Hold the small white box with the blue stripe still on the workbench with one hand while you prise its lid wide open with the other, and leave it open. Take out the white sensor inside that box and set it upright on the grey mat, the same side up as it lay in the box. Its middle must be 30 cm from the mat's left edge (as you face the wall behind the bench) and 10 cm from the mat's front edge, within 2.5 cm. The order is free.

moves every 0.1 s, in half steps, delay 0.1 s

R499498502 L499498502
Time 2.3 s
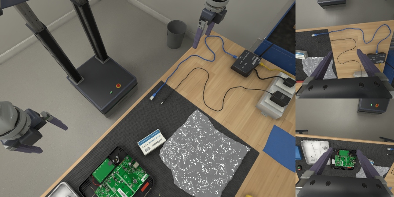C565 R426623276500600500567500575080e416560299 L551623374500600500567500575080e533560390

R510498502504508495500 L493498491496494505500
R525496501509522488500 L482496474493484512500
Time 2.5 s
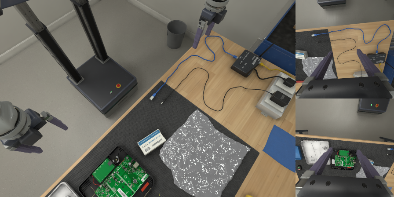C565 R426623276501600501567499574080e416560299 L551623373499600500566501575080e533560390

R539494500513532484500 L476496458491476518500
R545494500515536482500 L471494452490474520500
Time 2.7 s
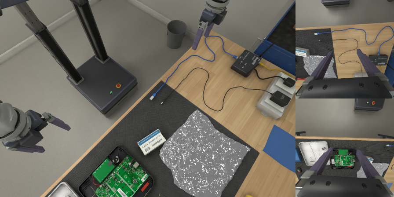C565 R430623276506600504574493566080e416560296 L549623369494600496560507580080e534560389

R545490500517538483500 L471492452489474522500
R544488502517538483500 L471490454489474522500
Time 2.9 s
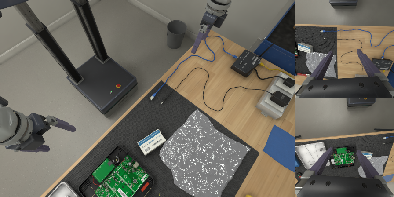C565 R434622276512599509581485556080e417560293 L546622365488599492552513584080e535560386

R544486502519536484500 L471486452491474522500
R544484502519534484500 L471486454491474522500
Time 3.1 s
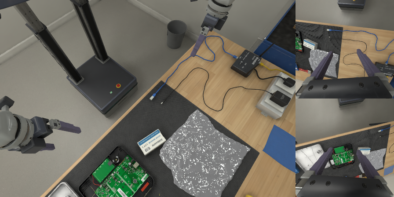C565 R438621276519597513587478545080e417560291 L544622360482598488544519588080e537560385

R543482500521534485500 L471484454492474525500
R542480502523536485500 L473482455492474525500
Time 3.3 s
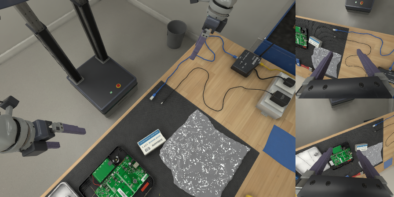C565 R443620276525595517590470533080e417560288 L541620355475596484534524591080e538560383

R544478502525534486500 L473480453494476526500
R544476502524534488500 L471478452495476524500
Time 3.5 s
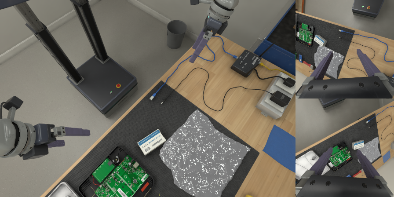C565 R447619276531593521591465520080e417560286 L539619351469593480525528593080e539560381

R544474502526534489500 L471476452496476526500
R542472502528534489500 L471474454496476526500
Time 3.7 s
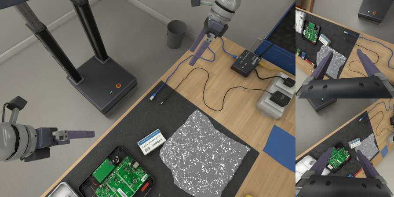C565 R451617276537589525591460506080e418560284 L536617346464590476515531594080e540560378

R542470502528532489500 L473472455498476527500
R543468500530530490500 L471470454498478527500
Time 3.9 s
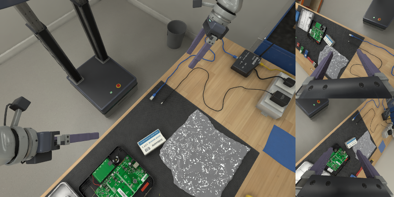C565 R455614276543586529590457493080e419560281 L534615342458586472505533594080e541560376

R545466500532530491500 L471468454500478528500
R543464500532530491500 L473468455500478528500
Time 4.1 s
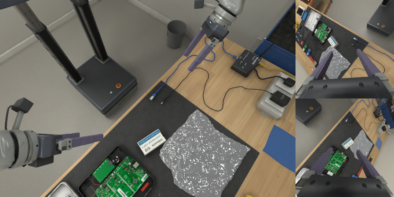C565 R459611275548581533588456480080e420560278 L531612337452582469495533594080e542560374

R542462502532528491500 L473466455500478528500
R542462502533528492500 L473464455500478528500
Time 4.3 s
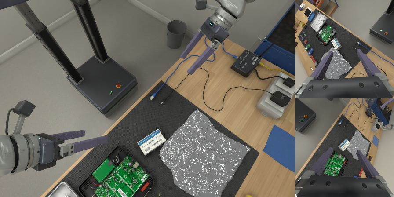C565 R464608275554576536584457467080e420560276 L528609332448578465485531594080e543560372

R542460502535526494500 L473462455501480530500
R542458502535526494500 L473460455501482530500
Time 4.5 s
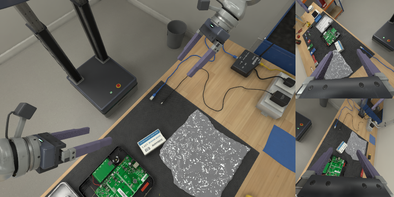C565 R468605275558571539580460455080e422560274 L526606328443573462476529592080e543560369

R542456502536524495500 L473458455503482531500
R542454502536524495500 L473458455503482531500
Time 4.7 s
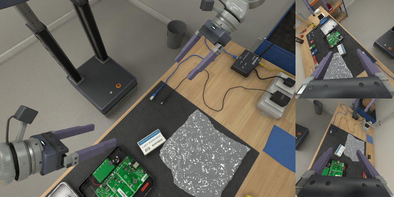C565 R472601275563565542575464444080e423560272 L523603323438567459468526591080e544560367

R542454502538522496500 L473456455505482532500
R542452502538522496500 L473456455505484532500
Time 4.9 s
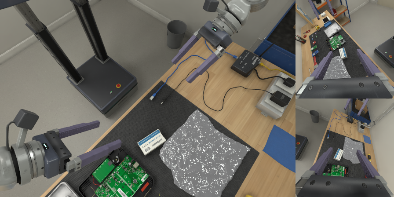C565 R476598275567559545570471435080e424560270 L521599319434561456460521589080e544560364

R543452500538520496500 L473454455505486532500
R541450499540520496500 L474452456505486532500
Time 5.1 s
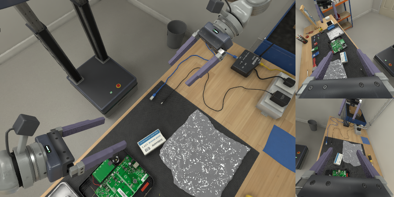C565 R480594275571552548565479427080e426560268 L518595314430555454454514588080e544560361

R541448499540518496500 L474452456505486532500
R540448501542516497500 L474450457505486532500
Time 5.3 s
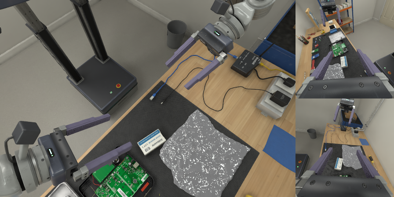C565 R484589274574545550560489421080e428560267 L516591310427549452449508586080e544560358

R532458502531512497500 L478460468505490526500
R516476502 L487476484
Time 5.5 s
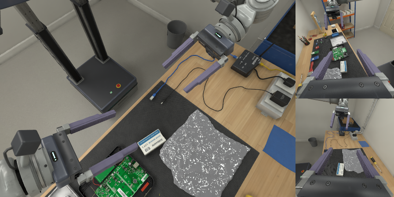C565 R487585274576539552557499418080e430560265 L514587306425543450445501584080e544560356

R503488503504502500500
R499494504
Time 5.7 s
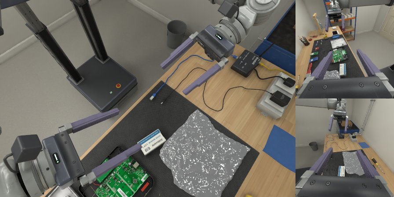C565 R488584274577538552556500417080e430560265 L514587305424541450445500583080e544560355

hold
hold
hold
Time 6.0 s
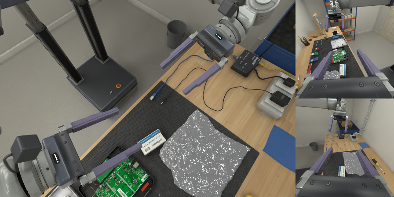C565 R488584274577538552556500417080e430560265 L514586305424541450445500583080e544560355

R499496504 L500496504
R498496506
R498496506500500500500
hold
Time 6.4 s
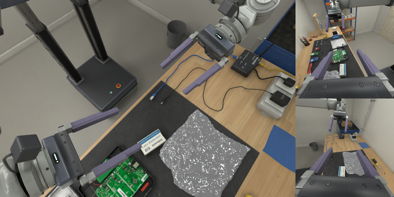C565 R488584275577538552556500417080e430560266 L514586305424541450445500583080e544560356

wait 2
R499500504 L499498504
R499506504e499510502 L499504504e499510502
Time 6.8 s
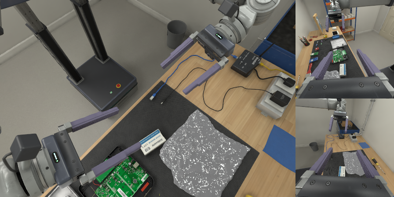C565 R488584275577538552556500417080e430560266 L514586305424541450445500583080e544560356

R499514504e499518502 L499514504e499518502
R499524502e499528502 L499524504e499528502
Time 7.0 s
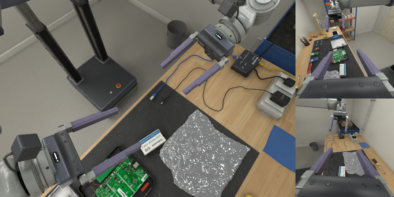C565 R488585275577538552556500417080e430562266 L514587305424541450445500583080e544562356

R499532502e500538500 L499532502e500538500
R499540502e499542502 L499540502e500542500
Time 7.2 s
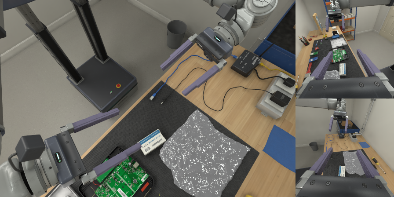C565 R488587275577538552556500417080e430563266 L514589305424541450445500583080e544563356

R499548504e499546502 L499548502e500546500
R499556504e501550503 L499554504e498550499
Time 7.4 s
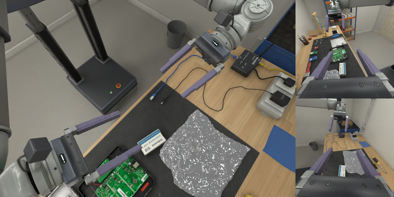C565 R488592275577538552556500417080e430569266 L514594305424541450445500583080e544569356

R499558504e501550503 L499558504e498550499
R499556502e501550503 L499556504e498550499
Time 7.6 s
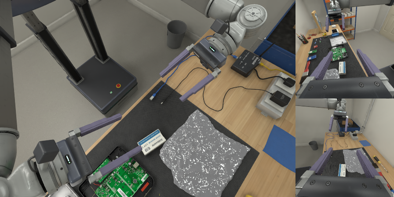C565 R488596275577538552556500417080e430572266 L514598305424542450445500583080e544572356

R499554502e501550503 L499554502e498550499
R499554502e501552503 L499554502e500552500
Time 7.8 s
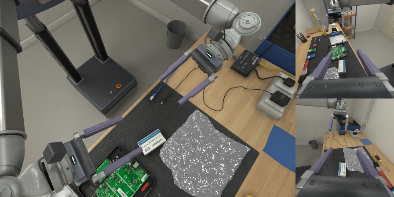C565 R488603275576539551556500417080e430579266 L514605305425543450445500583080e544579355

R499554504e499552502 L499554502e500552500
R499552504e499552502 L500552504e499552502
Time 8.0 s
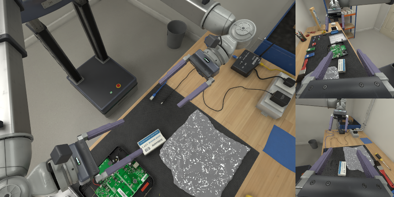C565 R488608275576539551556500417080e430584266 L514610305425543450445500583080e544584355

R499550504e499550502 L500550504e499550502
R499552502e499552502 L500552504e499552502
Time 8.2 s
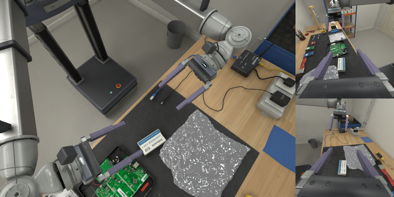C565 R488613275576539551556500417080e430589266 L514615305425543450445500583080e544589356

R499552502e499550502 L499552504e497550501
R499554502e499552502 L499554502e498552499
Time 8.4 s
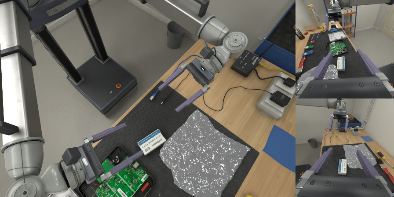C565 R488617275576539552556500417080e430592266 L514619305425542450445500583080e544592356

R499552504e499550502 L499552502e498550499
R499552504e499550502 L499552502e498550499
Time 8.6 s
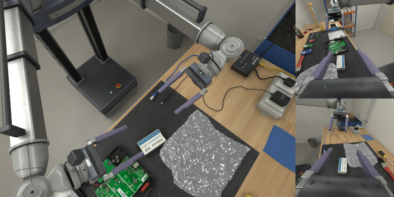C565 R488623275576539551556500417080e430599266 L514625305425543450445500583080e544599355

R499554504e499552502 L499554504e497552501
R499554502e501550503 L499554504e497550501
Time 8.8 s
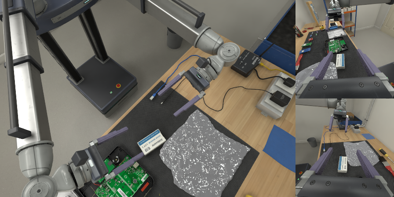C565 R488628275576539551556500417080e430604266 L514630305425543450445500583080e544604355

R499554502e501552503 L499554504e497552501
R499554502e499552502 L499552502e500552500
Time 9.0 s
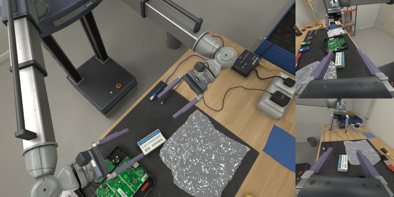C565 R488633275576539551556500417080e430609266 L514635306425543450445500583080e544609356

R499552504e499550502 L499552502e500550500
R499550504e499550502 L499550502e500550500
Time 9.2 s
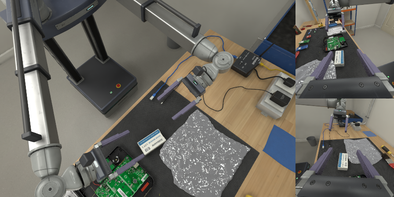C565 R488638275576539551556500417080e430614266 L514640305425543450445500583080e544614355

R499552502e499550502 L499552504e499550502
R499552502e499550502 L499552504e499550502
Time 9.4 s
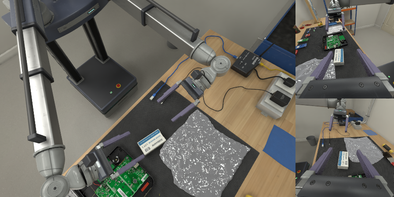C565 R488643275576539551556500417080e430619266 L514645305425543450445500583080e544619355

R499552502e499550502 L499552502e499550502
R499552504e499550502 L499552502e500550500
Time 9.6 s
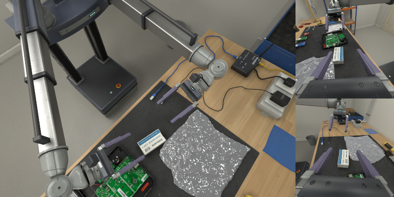C565 R488648275576539551556500417080e430624266 L514650306425543450445500583080e544624356

R499552502e499552502 L499552502e500552500
R499552502e499550502 L499552504e499550502
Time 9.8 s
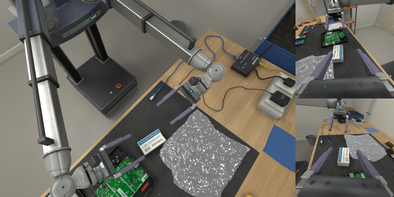C565 R488653275576539551556500417080e430629266 L514655305425543450445500583080e544629355

R499552502e499550502 L499552502e499550502
R499552502e499550502 L499550502e500550500
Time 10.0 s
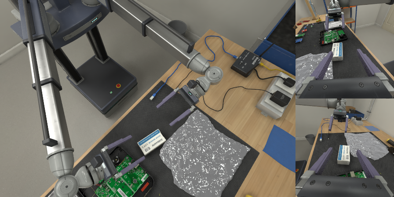C565 R488658275576539552556500417080e430634266 L514660306425543450445500583080e544634356

R499548502e499550502 L499548502e502550501
R499542502e497552501 L499542504e501552503
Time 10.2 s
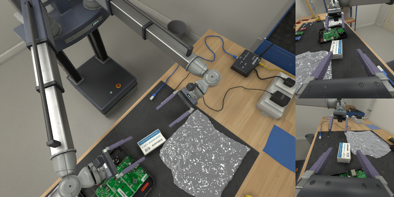C565 R488663275576539552556500417080e430639266 L514665305425542450445500583080e544639355

R499532504e497542501 L499532504e501542503
R499522504e497530501 L499522502e501530503
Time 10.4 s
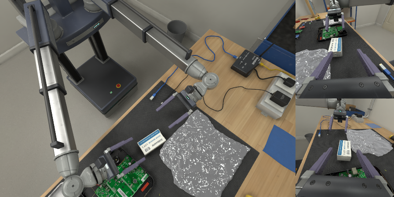C565 R488667275577538552556500417080e430644265 L514669306424542450445500583080e544644356

R499512504e499518502 L499512502e500518500
R499506502e499510502 Le500510500
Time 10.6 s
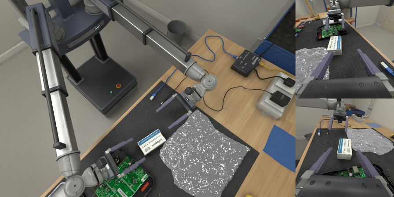C565 R488669275577537552556500417080e430646266 L514671306424541450445500583080e544646356

R499500502e499504502
Re499502502
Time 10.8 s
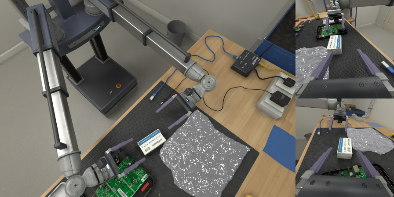C565 R488670275577538552556500417080e430646266 L514672306424541450445500583080e544646356

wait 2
R508512507496500505500 L496504499501500498500
R515528510491500512500 L491510496502500494500
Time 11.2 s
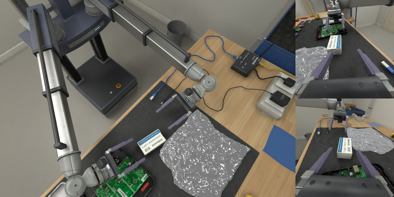C565 R488670275577538552556500417080e430646266 L514672306424541450445500583080e544646356

R520536514490500515500 L488514493505500493500
R516534513489500517500 L488514493506500491500
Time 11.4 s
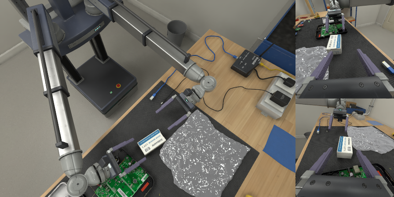C565 R490673276575543550556500417080e433646268 L513674305425543450445500583080e542646355

R516530513490500515500 L488514493506500491500
R515526510490502513500 L488514493506500491500
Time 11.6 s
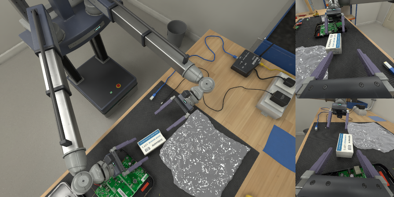C565 R491677277573548549556500417080e436646269 L512675304426546451445500583080e541646353

R513524510490502513500 L488514493506500491500
R512522509491500512500 L488512493505500493500
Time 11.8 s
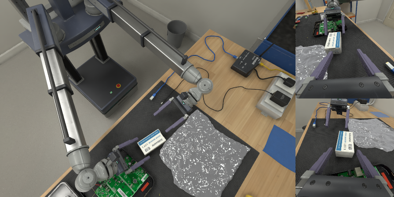C565 R493679278571552547555500417080e438646271 L511677303427548452445500583080e539646352

R508514507 L491508496502500494500
hold
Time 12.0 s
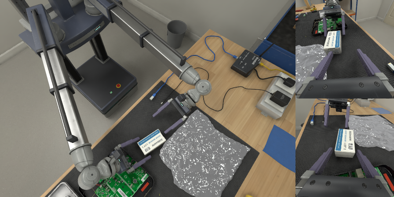C565 R494682278569556546555500417080e440646272 L509678302428551453445500583080e538646351

hold
hold
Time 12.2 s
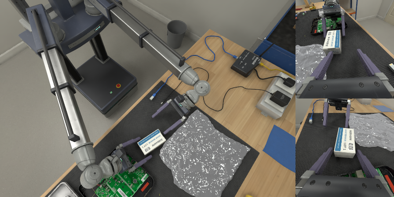C565 R494682278568557546556500417080e440646272 L509679302428551453445500583080e538646351

R499496502500500500460
R499496502500500500460
R499496502500500500460
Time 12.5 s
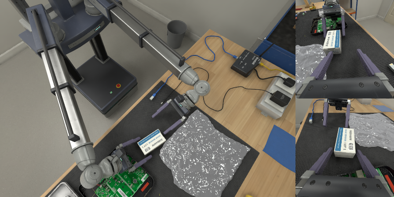C565 R494682278568557546556500417078e440646272 L509679302429551452445500583080e538646351

R499496502500500500460
R499496502500500500460
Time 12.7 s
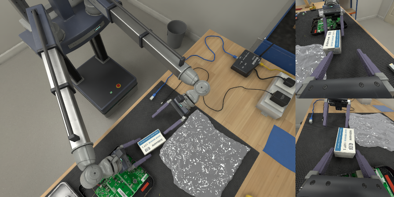C565 R494682278568557546556500417060e440646272 L509679302429551452445500583080e538646351

R499496502500500500460
R499496502500500500490
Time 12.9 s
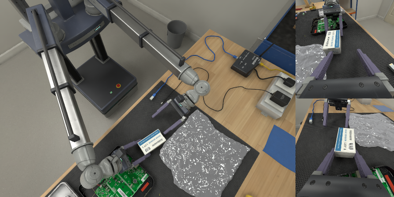C565 R494682278568557546556500417057e440646272 L509679302429551452445500583080e538646351

R499496502500500500490
R499498502497500501490 L494498500
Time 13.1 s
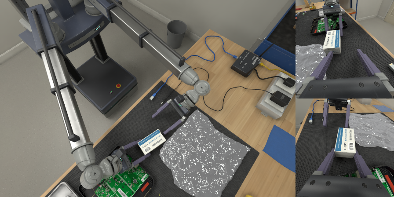C565 R494682278568557546556500417056e440646272 L509679302429551452445500583080e538646351

L485500494501500498500
R499500502 L480502490
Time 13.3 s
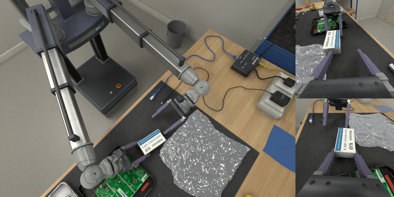C565 R494682278568557546556500417055e440646272 L508679302429552453445500583080e537646351

L482500491501500498500
R499500502499500502500 L489498496
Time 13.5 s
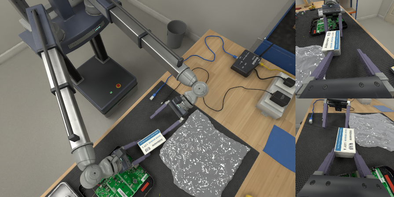C565 R494682278568557546555500417055e440646272 L507679301429552453445500583080e536646350

L491496496
L491492496499502502500
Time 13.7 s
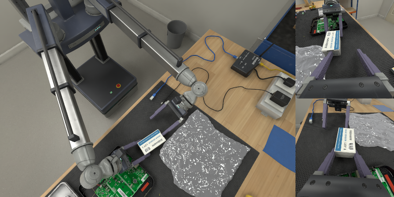C565 R494682278568557546555500417055e440646272 L507679301430552452444500583080e535646350

L492486499498502506500
R502500505 L492480499495502507500
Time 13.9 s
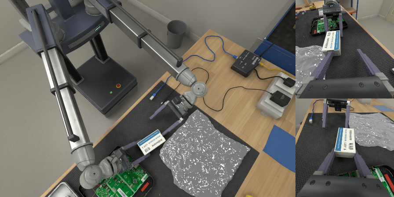C565 R494682278568557546555500417055e439646272 L507679300429551452444500583080e535646350

L492474499494502509500
L490470498494502510500
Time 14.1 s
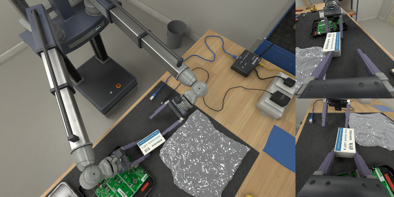C565 R494682278568557546555500417055e439646272 L507677300428549451444500583080e536646350

L488466497491502512500
L486462497490502513500
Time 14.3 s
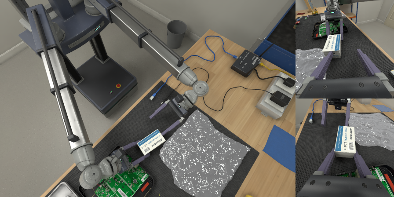C565 R494682278568557546555500417055e439646272 L506675300426545450444500583080e536646351

R504498506 L487460495490502513500
L485460494490502513500
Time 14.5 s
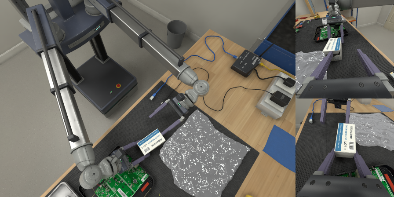C565 R494682278568557546555500417055e439646272 L506671300424540448444500583080e537646351

L485462494490502513500
R504498506 L490472498494502510500
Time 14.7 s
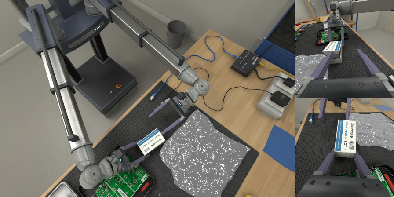C565 R494682278568557545555500417055e439646272 L505668299423535447444500583080e537646352

L504490506499504504500
R504498506500500500500 L512508513503502497500
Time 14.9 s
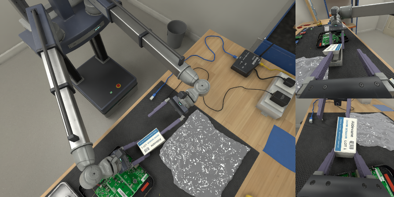C565 R494682278568557546556500417055e440646272 L505667299422533447444500583080e537646351

L516520515506502491500
L507524509506500490500
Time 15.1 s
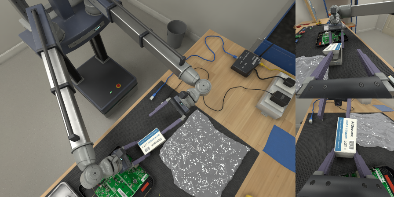C565 R494682278568557546555500417055e440646272 L506669300423536448444500583080e538646352

L494522498506502490500
L475514486
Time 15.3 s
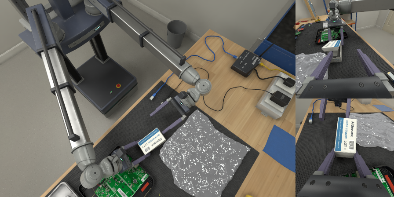C565 R494682278568557545555500417055e440646272 L507671301424539449444500583080e538646352

L456500474500500500500
L443486465496500505500
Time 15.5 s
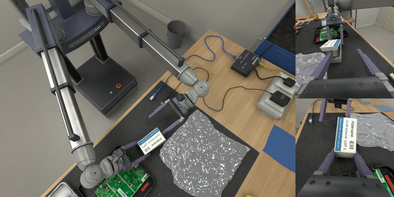C565 R494682278568557546555500417055e440646272 L503672298424541450445500583080e535646349

L434476459494500509500
L431474458494500510500
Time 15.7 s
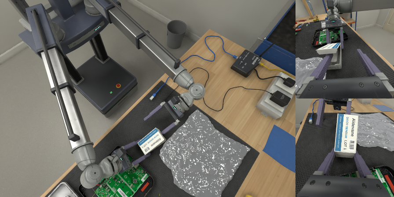C565 R494682278568557545555500417055e440646272 L497670294423538449445500584080e530646346

L431474458494500510500
L436480462
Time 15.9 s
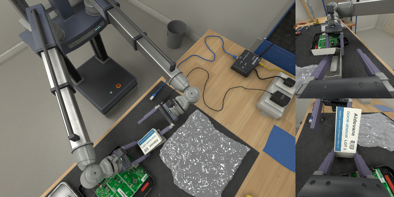C565 R494682278568557545555500417055e440646272 L490668290422535449445500583080e525646342

L443488465
L456494474497498501500
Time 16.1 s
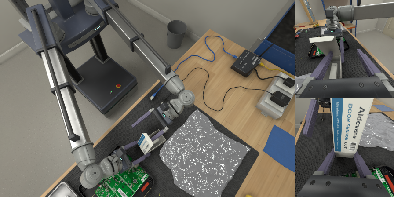C565 R494682278568557545555500417055e440646272 L485667286421534448445500584080e520646339

L468494483
L480496490
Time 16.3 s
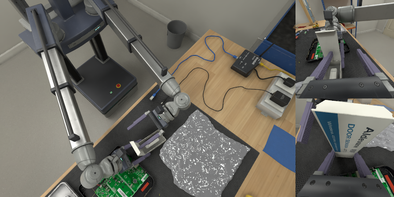C565 R494682278568557546555500417055e440646272 L482667284422533448445500583080e517646338

L488496493
L493496497
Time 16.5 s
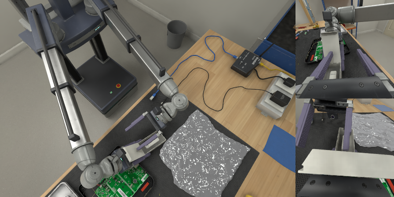C565 R494682278568557545555500417055e440646272 L480667283422533448444500583080e516646337

L496496500
hold
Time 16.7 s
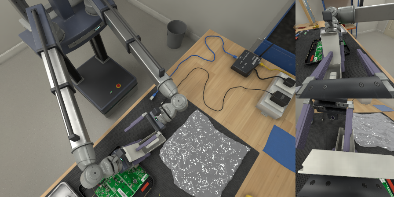C565 R494682278568557545555500417055e440646272 L480667283422533448444500583080e515646337

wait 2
R499498502500500500525 L519498505500496500460
L538500506501492498460
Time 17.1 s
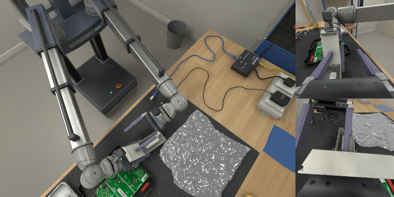C565 R494682278568557545555500417055e440646272 L480667283422533447444500583080e516646337

L554502510501490498460
L555502509501490498500
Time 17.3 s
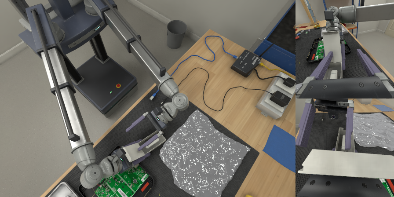C565 R494682278568557545555500417055e440646272 L484667283423534445442500581080e519646339

L554502510503490499460
R496496500501500498500 L552502510503490499463
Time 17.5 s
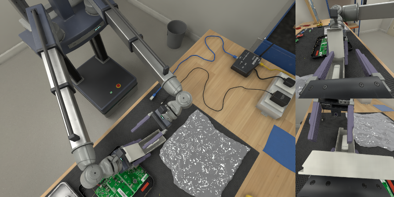C565 R494682278568557545555500417069e440646272 L489668284425534443439500579062e522646341

R482488491502500494500 L554502510501490498500
R467478481506500491500 L555502509501488498500
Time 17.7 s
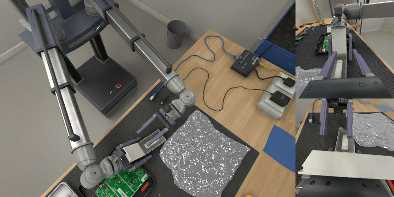C565 R494682278568557546555500417080e439646272 L494668285427535441437500578044e526646343

R455472474507500488500 L553502508501488496500
R456470474507500488500 L550502509503490499500
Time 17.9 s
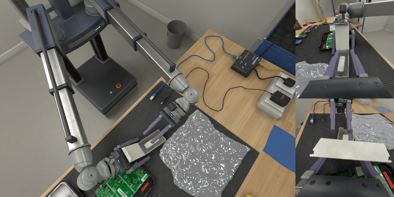C565 R490680276570554547555500417080e434646269 L500669285430536438434500575030e529646345

R470478484 L534500507501494498500
hold
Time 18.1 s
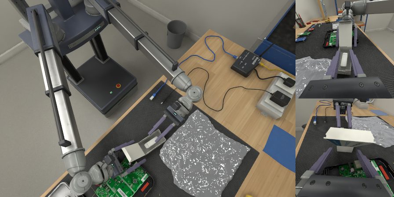C565 R486678273572550548555500417080e430646266 L504669286432537436432500573030e532646346

hold
L499496504
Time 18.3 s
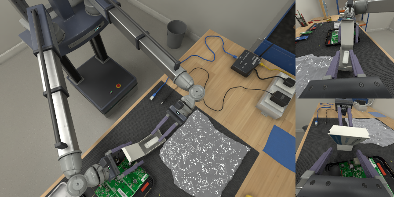C565 R486677273573549548555500417080e430646266 L505669286433537436431500573030e532646346

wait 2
R499494502
R499486502e501490498 L499486502e500490500
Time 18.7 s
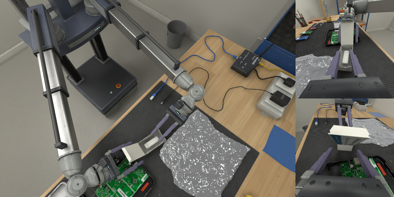C565 R485677273573549548555500417080e430646266 L505669286433537436431500573030e532646346

R499470502e501472498 L499470502e500472500
R499450502e501458498 L499450502e500458500
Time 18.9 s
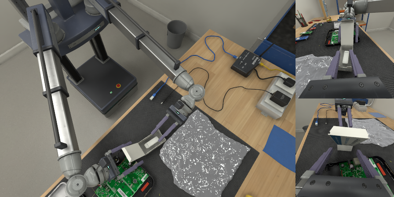C565 R485676273573549548555500417080e430644266 L505668286433537436431500573030e532644346

R499438504500500500500e499450497 L499440504e500450500
R499438504e499448497 L499440502e500448500
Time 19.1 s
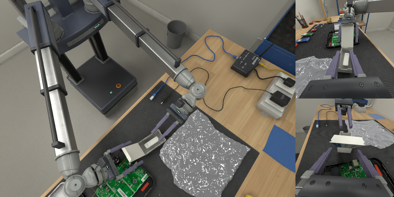C565 R485670273573549548555500417080e430639266 L505663286432537436431500573030e532639346

R499448502e500450500 L499448502e500450500
R499464502e503466499 L499464502e500466500
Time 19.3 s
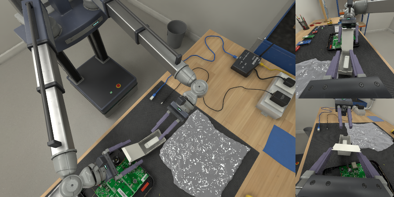C565 R485665273573549548555500417080e430634266 L505658286432537436431500573030e532634346

hold
hold
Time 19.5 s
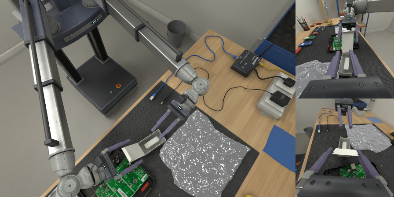C565 R485663273573549548555500417080e430632266 L505656286433537436431500573030e532632346

hold
hold
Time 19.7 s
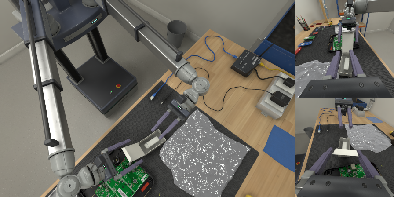C565 R485664273573549548555500417080e430632266 L505656286433537436431500573030e532632346

hold
R468496479 L497504503503502497500
R441498458
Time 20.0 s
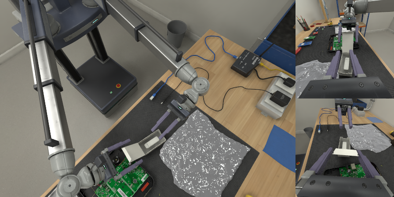C565 R485664273573549548555500417080e429632265 L505656286433537436431500573030e532632346

R444498461
R474496483
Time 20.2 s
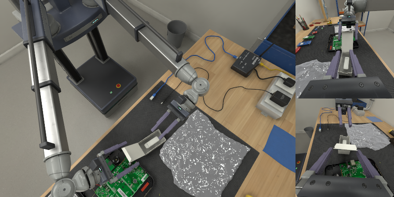C565 R479664267573549548555500417080e423632260 L505657286432538437432500573030e532632345

hold
R501496503
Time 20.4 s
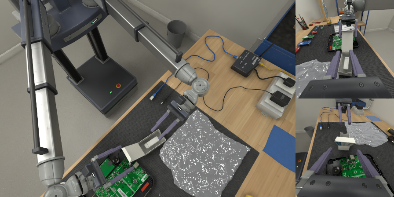C565 R477664266573549548555500417080e423632260 L505657286432539437432500573030e532632345

hold
hold
hold
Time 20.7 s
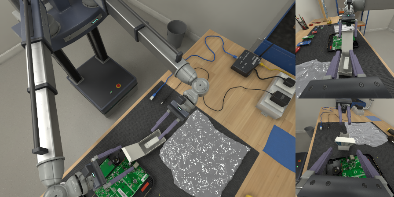C565 R477664266573549548555500417080e423632260 L505657286432539437432500573030e532632345

L499496504
hold
hold
L499496502
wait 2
R483496493500502500500 L499498502488500487540
R465496486500506500500 L497500503477498476540
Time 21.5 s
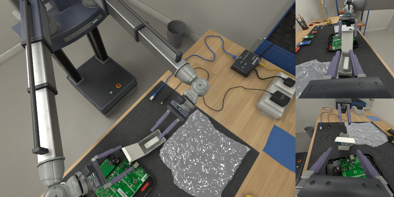C565 R477664266573549548555500417080e422632260 L505657286433539437432500573030e531632346

R450496478500508500500 L497500503472498467540
R450496480500510500500 L497500503473498466540
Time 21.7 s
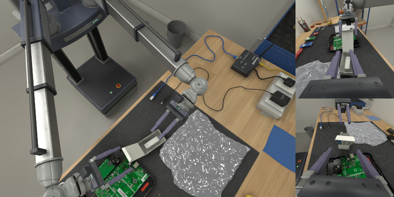C565 R473664264574549546553500415080e418632259 L504657286437539433432513572037e528632348

R452494479500512500500 L499502502473498464535
R452492481501514498500 L499502504474498462500
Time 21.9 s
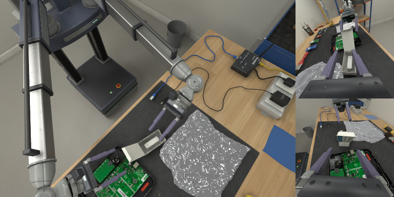C565 R469664262575549544551500414080e413632259 L504658286441540430434527570055e525632351

R453490482501516496500 L499502504476498463500
R455488484501516496500 L499502502476498463500
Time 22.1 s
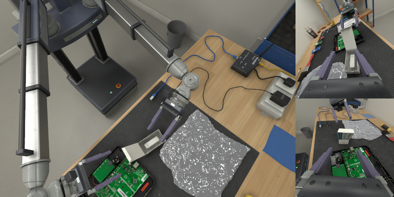C565 R464663260577548541547500411080e407632259 L504658286447541426438541567073e521632353

R458486486501516496500 L499502502479498462500
R464486488502516494500 L499502502481498460500
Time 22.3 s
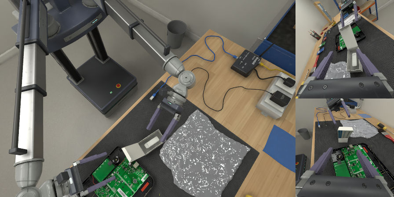C565 R461663259579548538543500410080e405632260 L504659286451541423442550564076e520632354

R477490493 L497504501482498459500
L497504501484500459500
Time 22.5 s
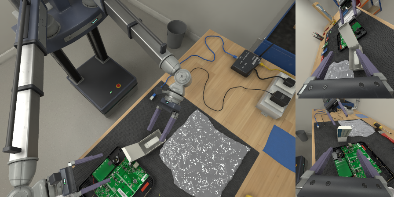C565 R457661257583546533537500407080e399632261 L504659286458542420450563559076e514632357

L497504501485500457500
R501496503500500500500 L501504503486500458500
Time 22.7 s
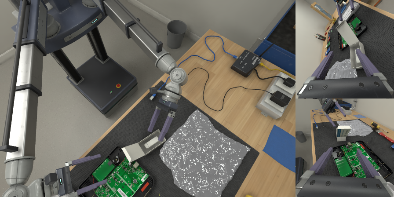C565 R456661257583545532536500407080e398632261 L504660286464544417460573556076e511632358

L499504502488498459500
L499504502489498457500
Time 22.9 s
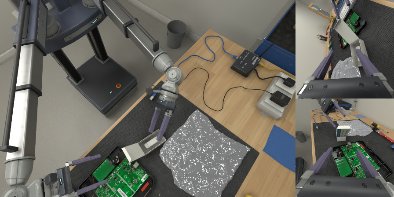C565 R456661257583545532536500407080e398632261 L504661286470544416471580552076e507632360

L497504501492500456500
L499504502493500457500
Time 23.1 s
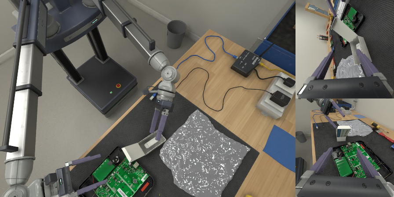C565 R456661257583545532536500407080e398632261 L504661286477546414482585550076e503632361

L501504503495502457500
L499504502496502455500
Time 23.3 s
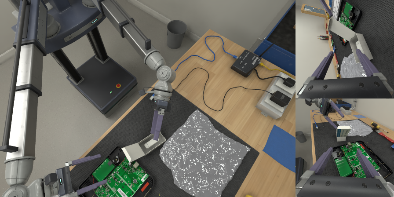C565 R456661257583545532536500407080e398632261 L504662286483547413494588548076e500632361

L500504500498502456500
L498504499500500455500
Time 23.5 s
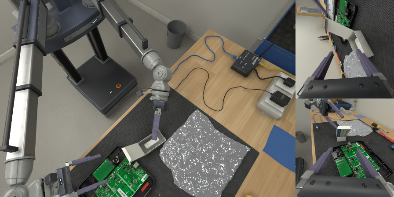C565 R456661257583545532536500407080e398632261 L504663285489548413508588547076e496632362

L499504502502500456500
L497504501502502456500
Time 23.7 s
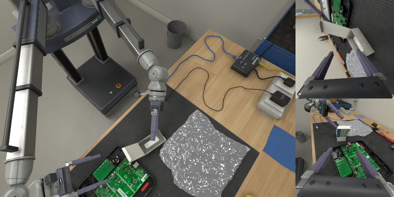C565 R456661257583545532536500407080e398632261 L504663285497549413521586547076e492632362

L499504502504502457500
L500506500507502455500
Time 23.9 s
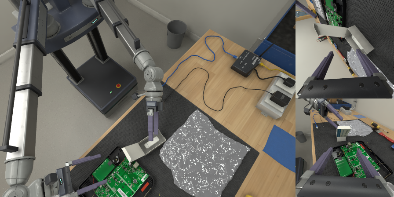C565 R456661257583545532536500407080e398632261 L503664285503550413533581548076e488632361

L497506501509502456500
L497506501511502457500
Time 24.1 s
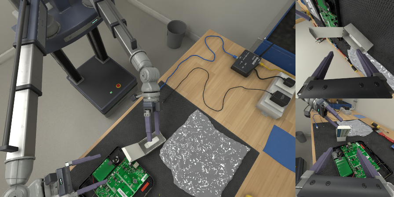C565 R456661257583545532536500407080e398632261 L503665285510551415545574550076e485632360

L499508502512504458500
L498508499514504458500
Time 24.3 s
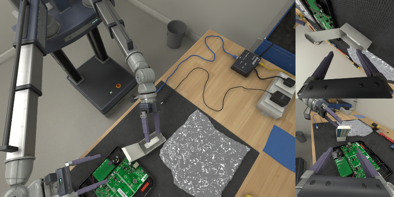C565 R456661257583545532536500407080e398632261 L503666285516552416555566552076e481632360

L498508499516504459500
L498508499517504462500
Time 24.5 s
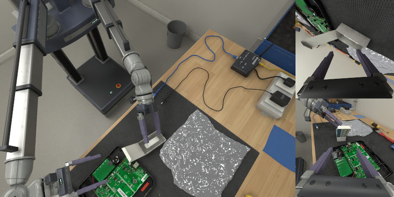C565 R456661257583545532536500407080e398632261 L503666285521554418562557553076e479632359

L498510499521506463500
L498512499523506464500
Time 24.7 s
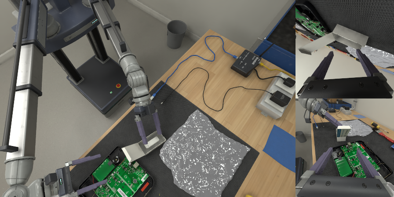C565 R456661257583545532536500407080e398632261 L503667284526555421570546555076e476632357

L496512499525508463500
L496512499527508465500
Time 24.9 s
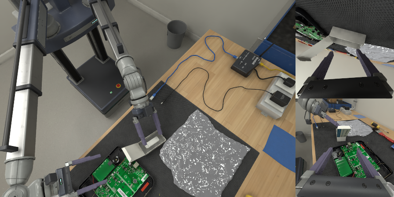C565 R456661257583545532536500407080e398632261 L502669284533558425577529557076e471632353

L498514499528508468500
L496514499528508472500
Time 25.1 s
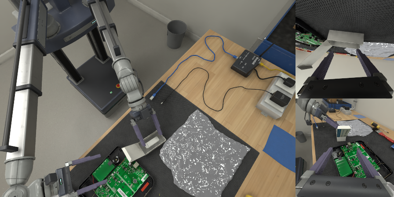C565 R456661257583545532536500407080e398632261 L502670284538560430581515556076e469632350

L497510501521506480500
hold
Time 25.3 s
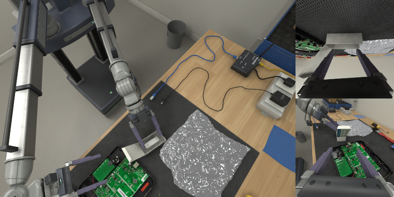C565 R456661257583545532536500407080e398632261 L502672283541563434584503555076e467632348

hold
hold
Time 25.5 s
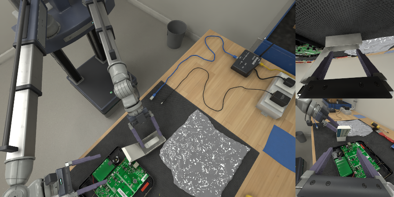C565 R456661257583545532536500407080e398632261 L502673283542564435584499554076e467632348

L502510501507500505500
L503524497513500510500
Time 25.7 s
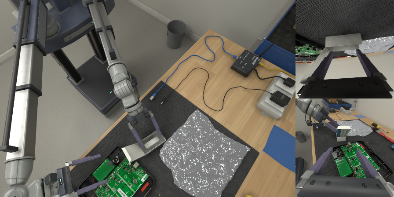C565 R456661257583545532536500407080e398632261 L502673283542564436584499554076e467632347

L504532495518500514500
L503532497518500514500
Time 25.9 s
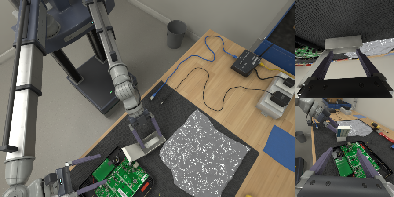C565 R456661257583545532536500407080e398632261 L502676283539570440584500554076e469632344

L503530499519500512500
L503528499517500511500
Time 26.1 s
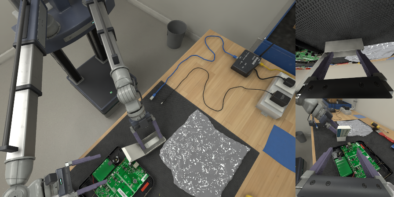C565 R456661257583545532536500407080e398632261 L502680282536575444584500554076e471632341

L503518499512500509500
hold
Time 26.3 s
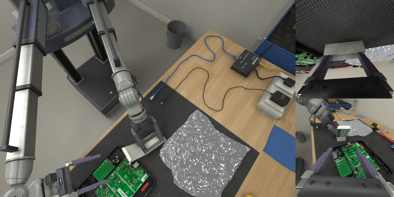C565 R456661257583545532536500407080e398632261 L502682282534579448584500554076e473632338

hold
hold
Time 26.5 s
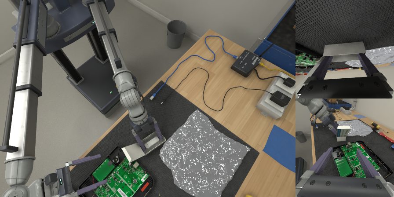C565 R456661257583545532536500407080e398632261 L503682282533579448584500554076e473632338

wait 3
L501498503
hold
hold
L501498503500500500494
hold
hold
L501496503
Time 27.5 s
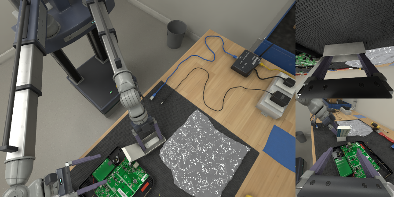C565 R456661257583545532536500407080e398632261 L503682282533579449584500554071e473632338

L501496503500500500494
hold
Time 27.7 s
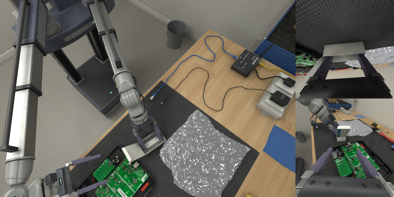C565 R456661257583545532536500407080e398632261 L503682282533579449584500554070e473632338

hold
hold
L501486503493500495504
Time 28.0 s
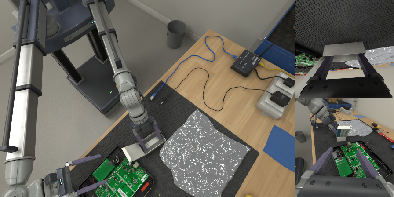C565 R456661257583545532536500407080e398632261 L503682282533579449584500554069e473632338

L501464503481500488500
L495444507469500479500
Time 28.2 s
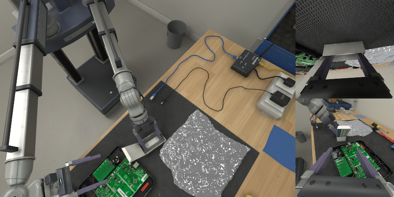C565 R456661257583545532536500407080e398632261 L503680282536576445584500554069e472632340

L488432515466500478500
L470442527471500482500
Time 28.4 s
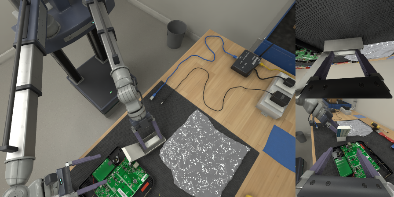C565 R456661257583545532536500407080e398632261 L502674283541567438584500554069e468632345

L450464540
L436490543496500499500
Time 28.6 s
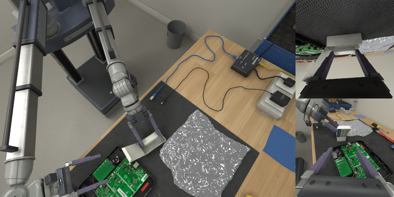C565 R456661257583545532536500407080e398632261 L498671286543561433584500554069e463632352

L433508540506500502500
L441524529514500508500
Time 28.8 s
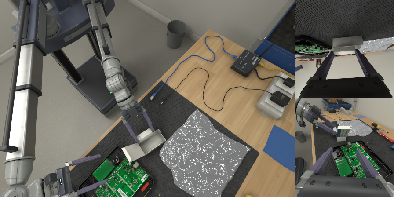C565 R456661257583545532536500407080e398632261 L493671289543561433584500554069e460632354

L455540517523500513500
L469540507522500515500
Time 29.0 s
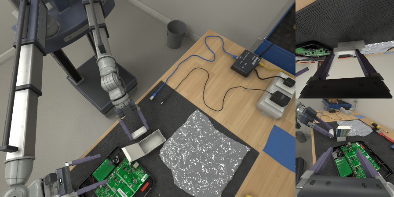C565 R456661257583545532536500407080e398632261 L487675291541567438584500555069e454632355

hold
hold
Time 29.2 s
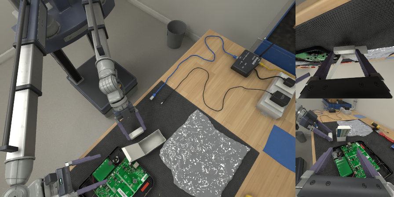C565 R456661257583545532536500407080e398632261 L485678291538572442584500555063e454632352

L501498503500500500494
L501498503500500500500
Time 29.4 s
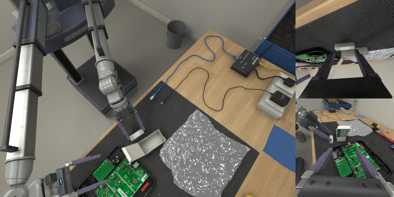C565 R456661257583545532536500407080e398632261 L485678291538572442584500554063e454632352

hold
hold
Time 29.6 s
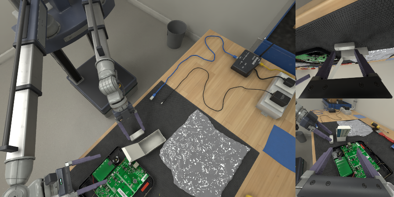C565 R456661257583545532536500407080e398632261 L485678291538572442584500554057e454632352

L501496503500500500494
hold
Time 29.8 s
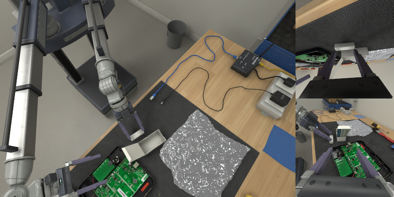C565 R456661257583545532536500407080e398632261 L485678291538572442584500554051e454632352

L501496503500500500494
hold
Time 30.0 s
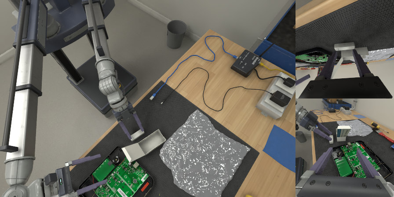C565 R456661257583545532536500407080e398632261 L485678291538572442584499554045e454632352

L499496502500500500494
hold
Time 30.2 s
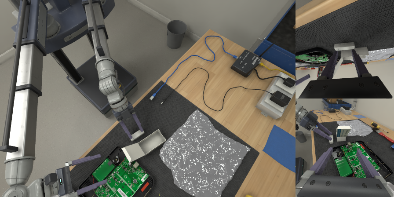C565 R456661257583545532536500407080e398632261 L485678291538572442584499554039e454632352

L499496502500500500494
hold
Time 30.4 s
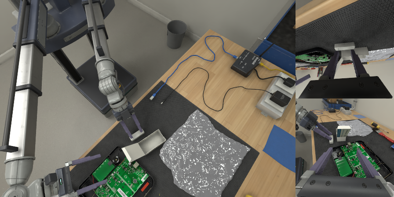C565 R456661257583545532536500407080e398632261 L485678291538572442584499554033e454632352

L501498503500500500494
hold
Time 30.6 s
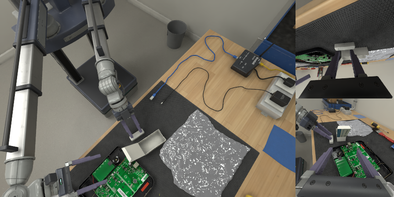C565 R456661257583545532536500407080e398632261 L485678291538572442584499554027e454632352

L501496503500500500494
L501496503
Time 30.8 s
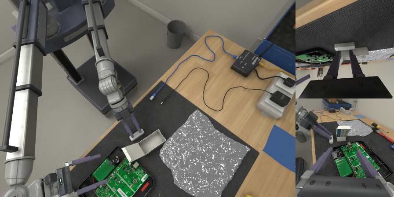C565 R456661257583545532536500407080e398632261 L485678291538572442584499554021e454632352

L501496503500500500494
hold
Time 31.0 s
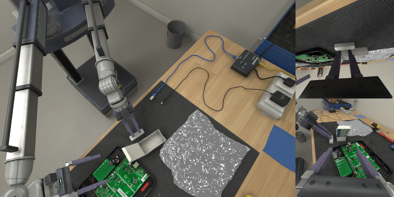C565 R456661257583545532536500407080e398632261 L485678291538572442584499554015e454632352

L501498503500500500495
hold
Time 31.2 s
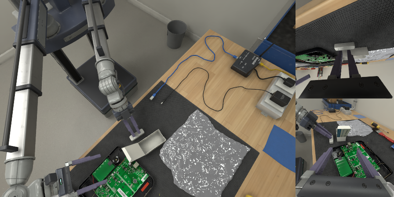C565 R456661257583545532536500407080e398632261 L485678291538572442584499554010e454632352

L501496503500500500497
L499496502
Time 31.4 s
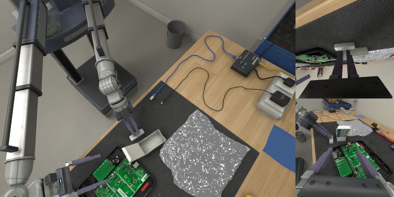C565 R456661257583545532536500407080e398632261 L485678291538572442584499554004e454632352

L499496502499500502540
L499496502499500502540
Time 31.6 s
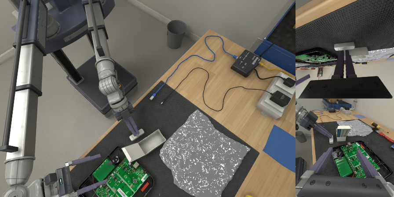C565 R456661257583545532536500407080e398632261 L485678291538572442584499554004e454632352

L501496503500500500540
L501496503500500500540
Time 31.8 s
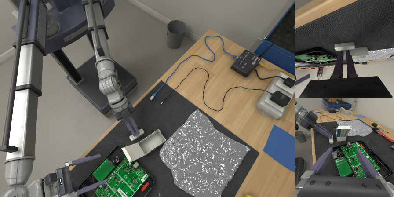C565 R456661257583545532536500407080e398632261 L485678291538572442584500554017e454632352

L501496503500500500540
L501498503500500500540
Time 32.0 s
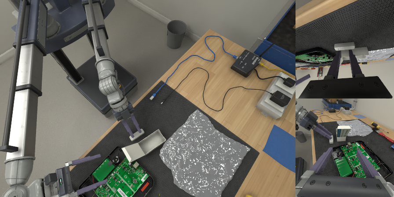C565 R456661257583545532536500407080e398632261 L485678291538572442584500554035e454632352

L501496503500500500540
L499496502500500500536
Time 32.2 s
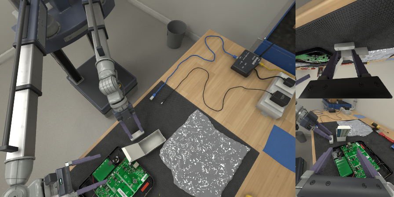C565 R456661257583545532536500407080e398632261 L485678291538572442584499554053e454632352

hold
hold
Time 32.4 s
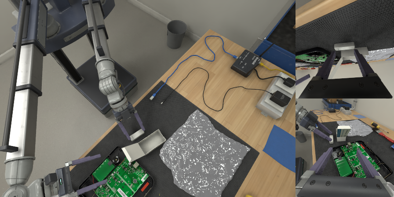C565 R456661257583545532536500407080e398632261 L485678291538572442584499554071e454632352

hold
hold
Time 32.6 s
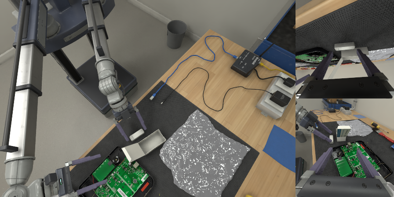C565 R456661257583545532536500407080e398632261 L485678291538572442584499554080e454632352

L501498503
L504506501505500504500
L504516500510498508500
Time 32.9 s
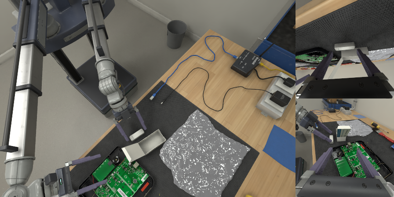C565 R456661257583545532536500407080e398632261 L485678291538573443584500554080e455632352

L507524498515498510500
L504524500515498510500
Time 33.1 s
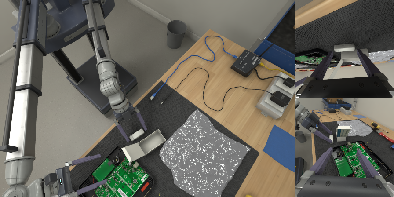C565 R456661257583545532536500407080e398632261 L485681291536576446583500555080e456632349

L504516501512500509500
L501506503505500504500
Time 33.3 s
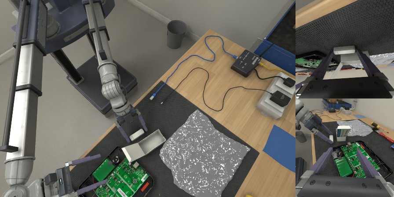C565 R456661257583545532536500407080e398632261 L486683291533580450583500555080e458632346

hold
hold
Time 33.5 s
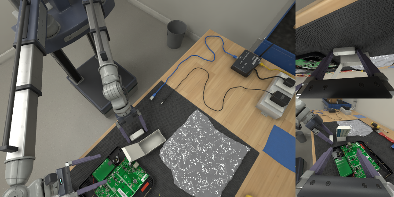C565 R456661257583545532536500407080e398632261 L486683291533580450583500555080e458632346

L499498502500500500492
hold
hold
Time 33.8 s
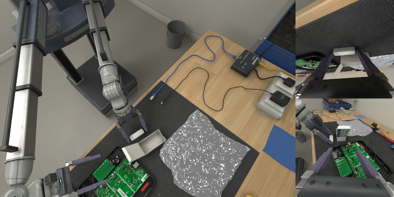C565 R456661257583545532536500407080e398632261 L486683291533580450583500555076e458632346

L501496503500500500492
L501496503500500500492
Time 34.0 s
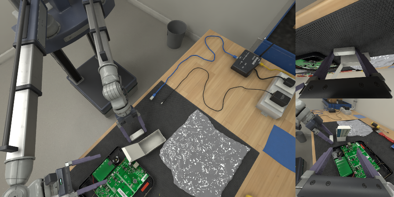C565 R456661257583545532536500407080e398632261 L486683291533580451583500555070e458632346

hold
hold
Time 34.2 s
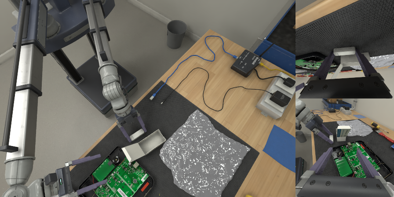C565 R456661257583545532536500407080e398632261 L486683291533580450583500555069e458632346

L501496503500500500492
L501494503498500499500
L499486502493500495500
L499482504490500494500
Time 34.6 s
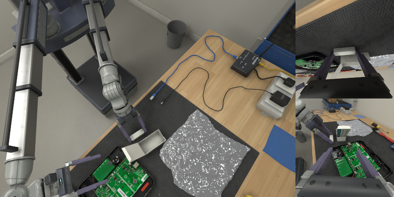C565 R456661257583545532536500407080e398632261 L486682291534579449583500555069e458632347

L496482505490500494500
L495488507
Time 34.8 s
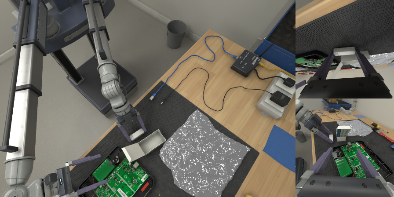C565 R456661257583545532536500407080e398632261 L486681291535577447583500555069e457632348

L493500506502500501500
L494508504507500505500
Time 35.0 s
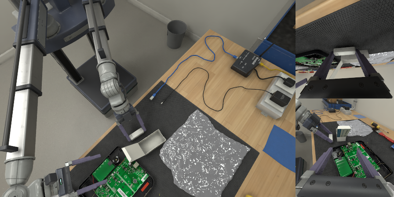C565 R456661257583545532536500407080e398632261 L485681291536577447583500555069e456632349

L497512503509500506500
L499510502509500506500
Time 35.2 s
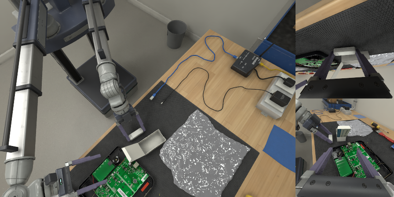C565 R456661257583545532536500407080e398632261 L484682291534579449583500555069e456632348

hold
hold
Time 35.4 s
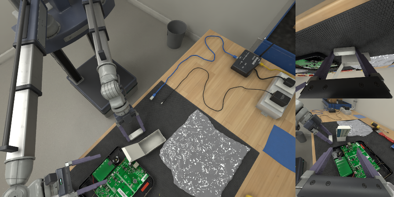C565 R456661257583545532536500407080e398632261 L485683291533580451583500555069e457632346

hold
L500498504500500500511
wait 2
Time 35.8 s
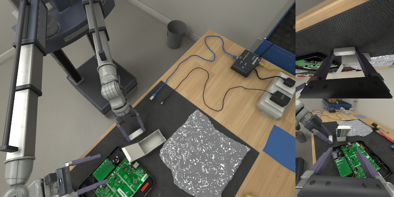C565 R456661257583545532536500407080e398632261 L485683291533580451583500555069e457632347

hold
L499494502498500499500
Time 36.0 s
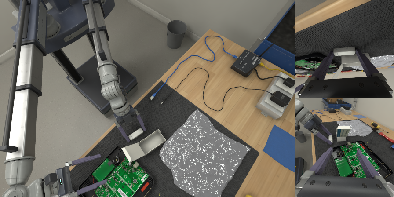C565 R456661257583545532536500407080e398632261 L485683291533581451583500555080e457632347

L494478510488500493500
L486456525476500484500
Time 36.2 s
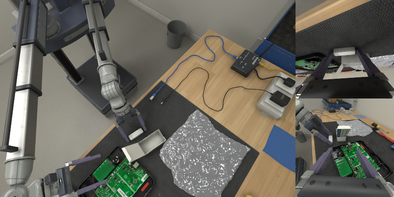C565 R456661257583545532536500407080e398632261 L484683291533580450583500555080e456632348

L474440544468500479500
L464432559466500478500
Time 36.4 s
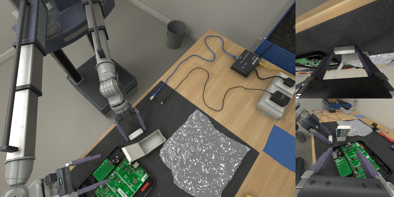C565 R456661257583545532536500407080e398632261 L483679294538573444583500555080e451632356

L455432570468500479500
L450438577471500482500
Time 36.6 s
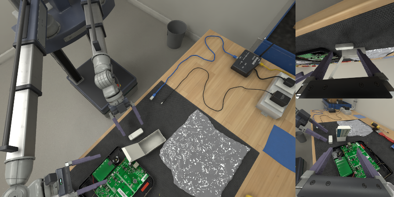C565 R456661257583545532536500407080e398632261 L479673299543564436583500555080e445632367

L465456557481500488500
L485478528
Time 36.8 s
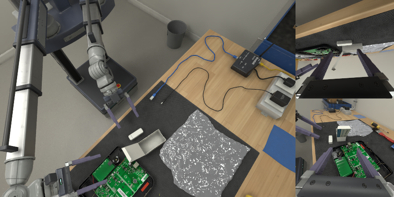C565 R456661257583545532536500407080e398632261 L474667307546555431583500555080e439632376

hold
L500498500500500500500
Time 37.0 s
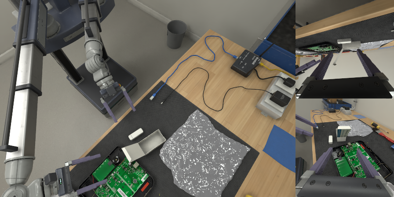C565 R456661257583545532536500407080e398632261 L473666308547553430583500555080e439632377

hold
hold
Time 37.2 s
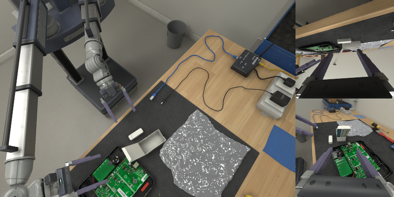C565 R456661257583545532536500407080e398632261 L473666308547553430583500555080e439632377

hold
hold
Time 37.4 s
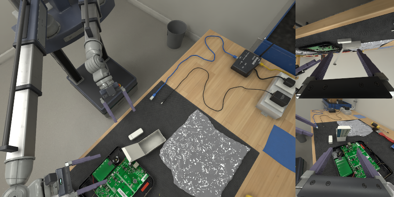C565 R456661257583545532536500407080e398632261 L473666308547553430583500555080e439632377

hold
hold
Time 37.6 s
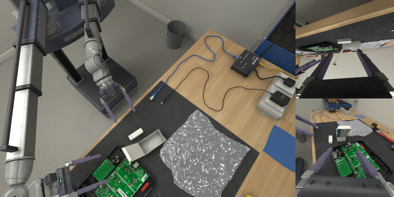C565 R456661257583545532536500407080e398632261 L473666308547553430583500555080e439632377

hold
hold
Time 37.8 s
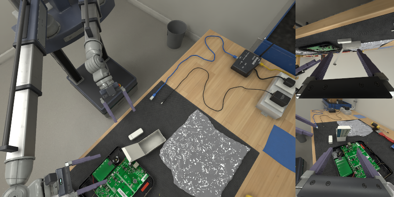C565 R456661257583545532536500407080e398632261 L473666308547553430583500555080e439632377

hold
hold
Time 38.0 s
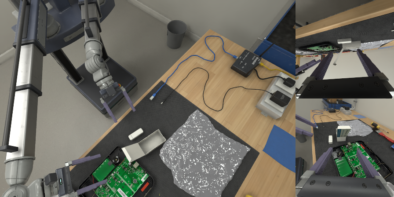C565 R456661257583545532536500407080e398632261 L473666308547553430583500555080e439632377

done
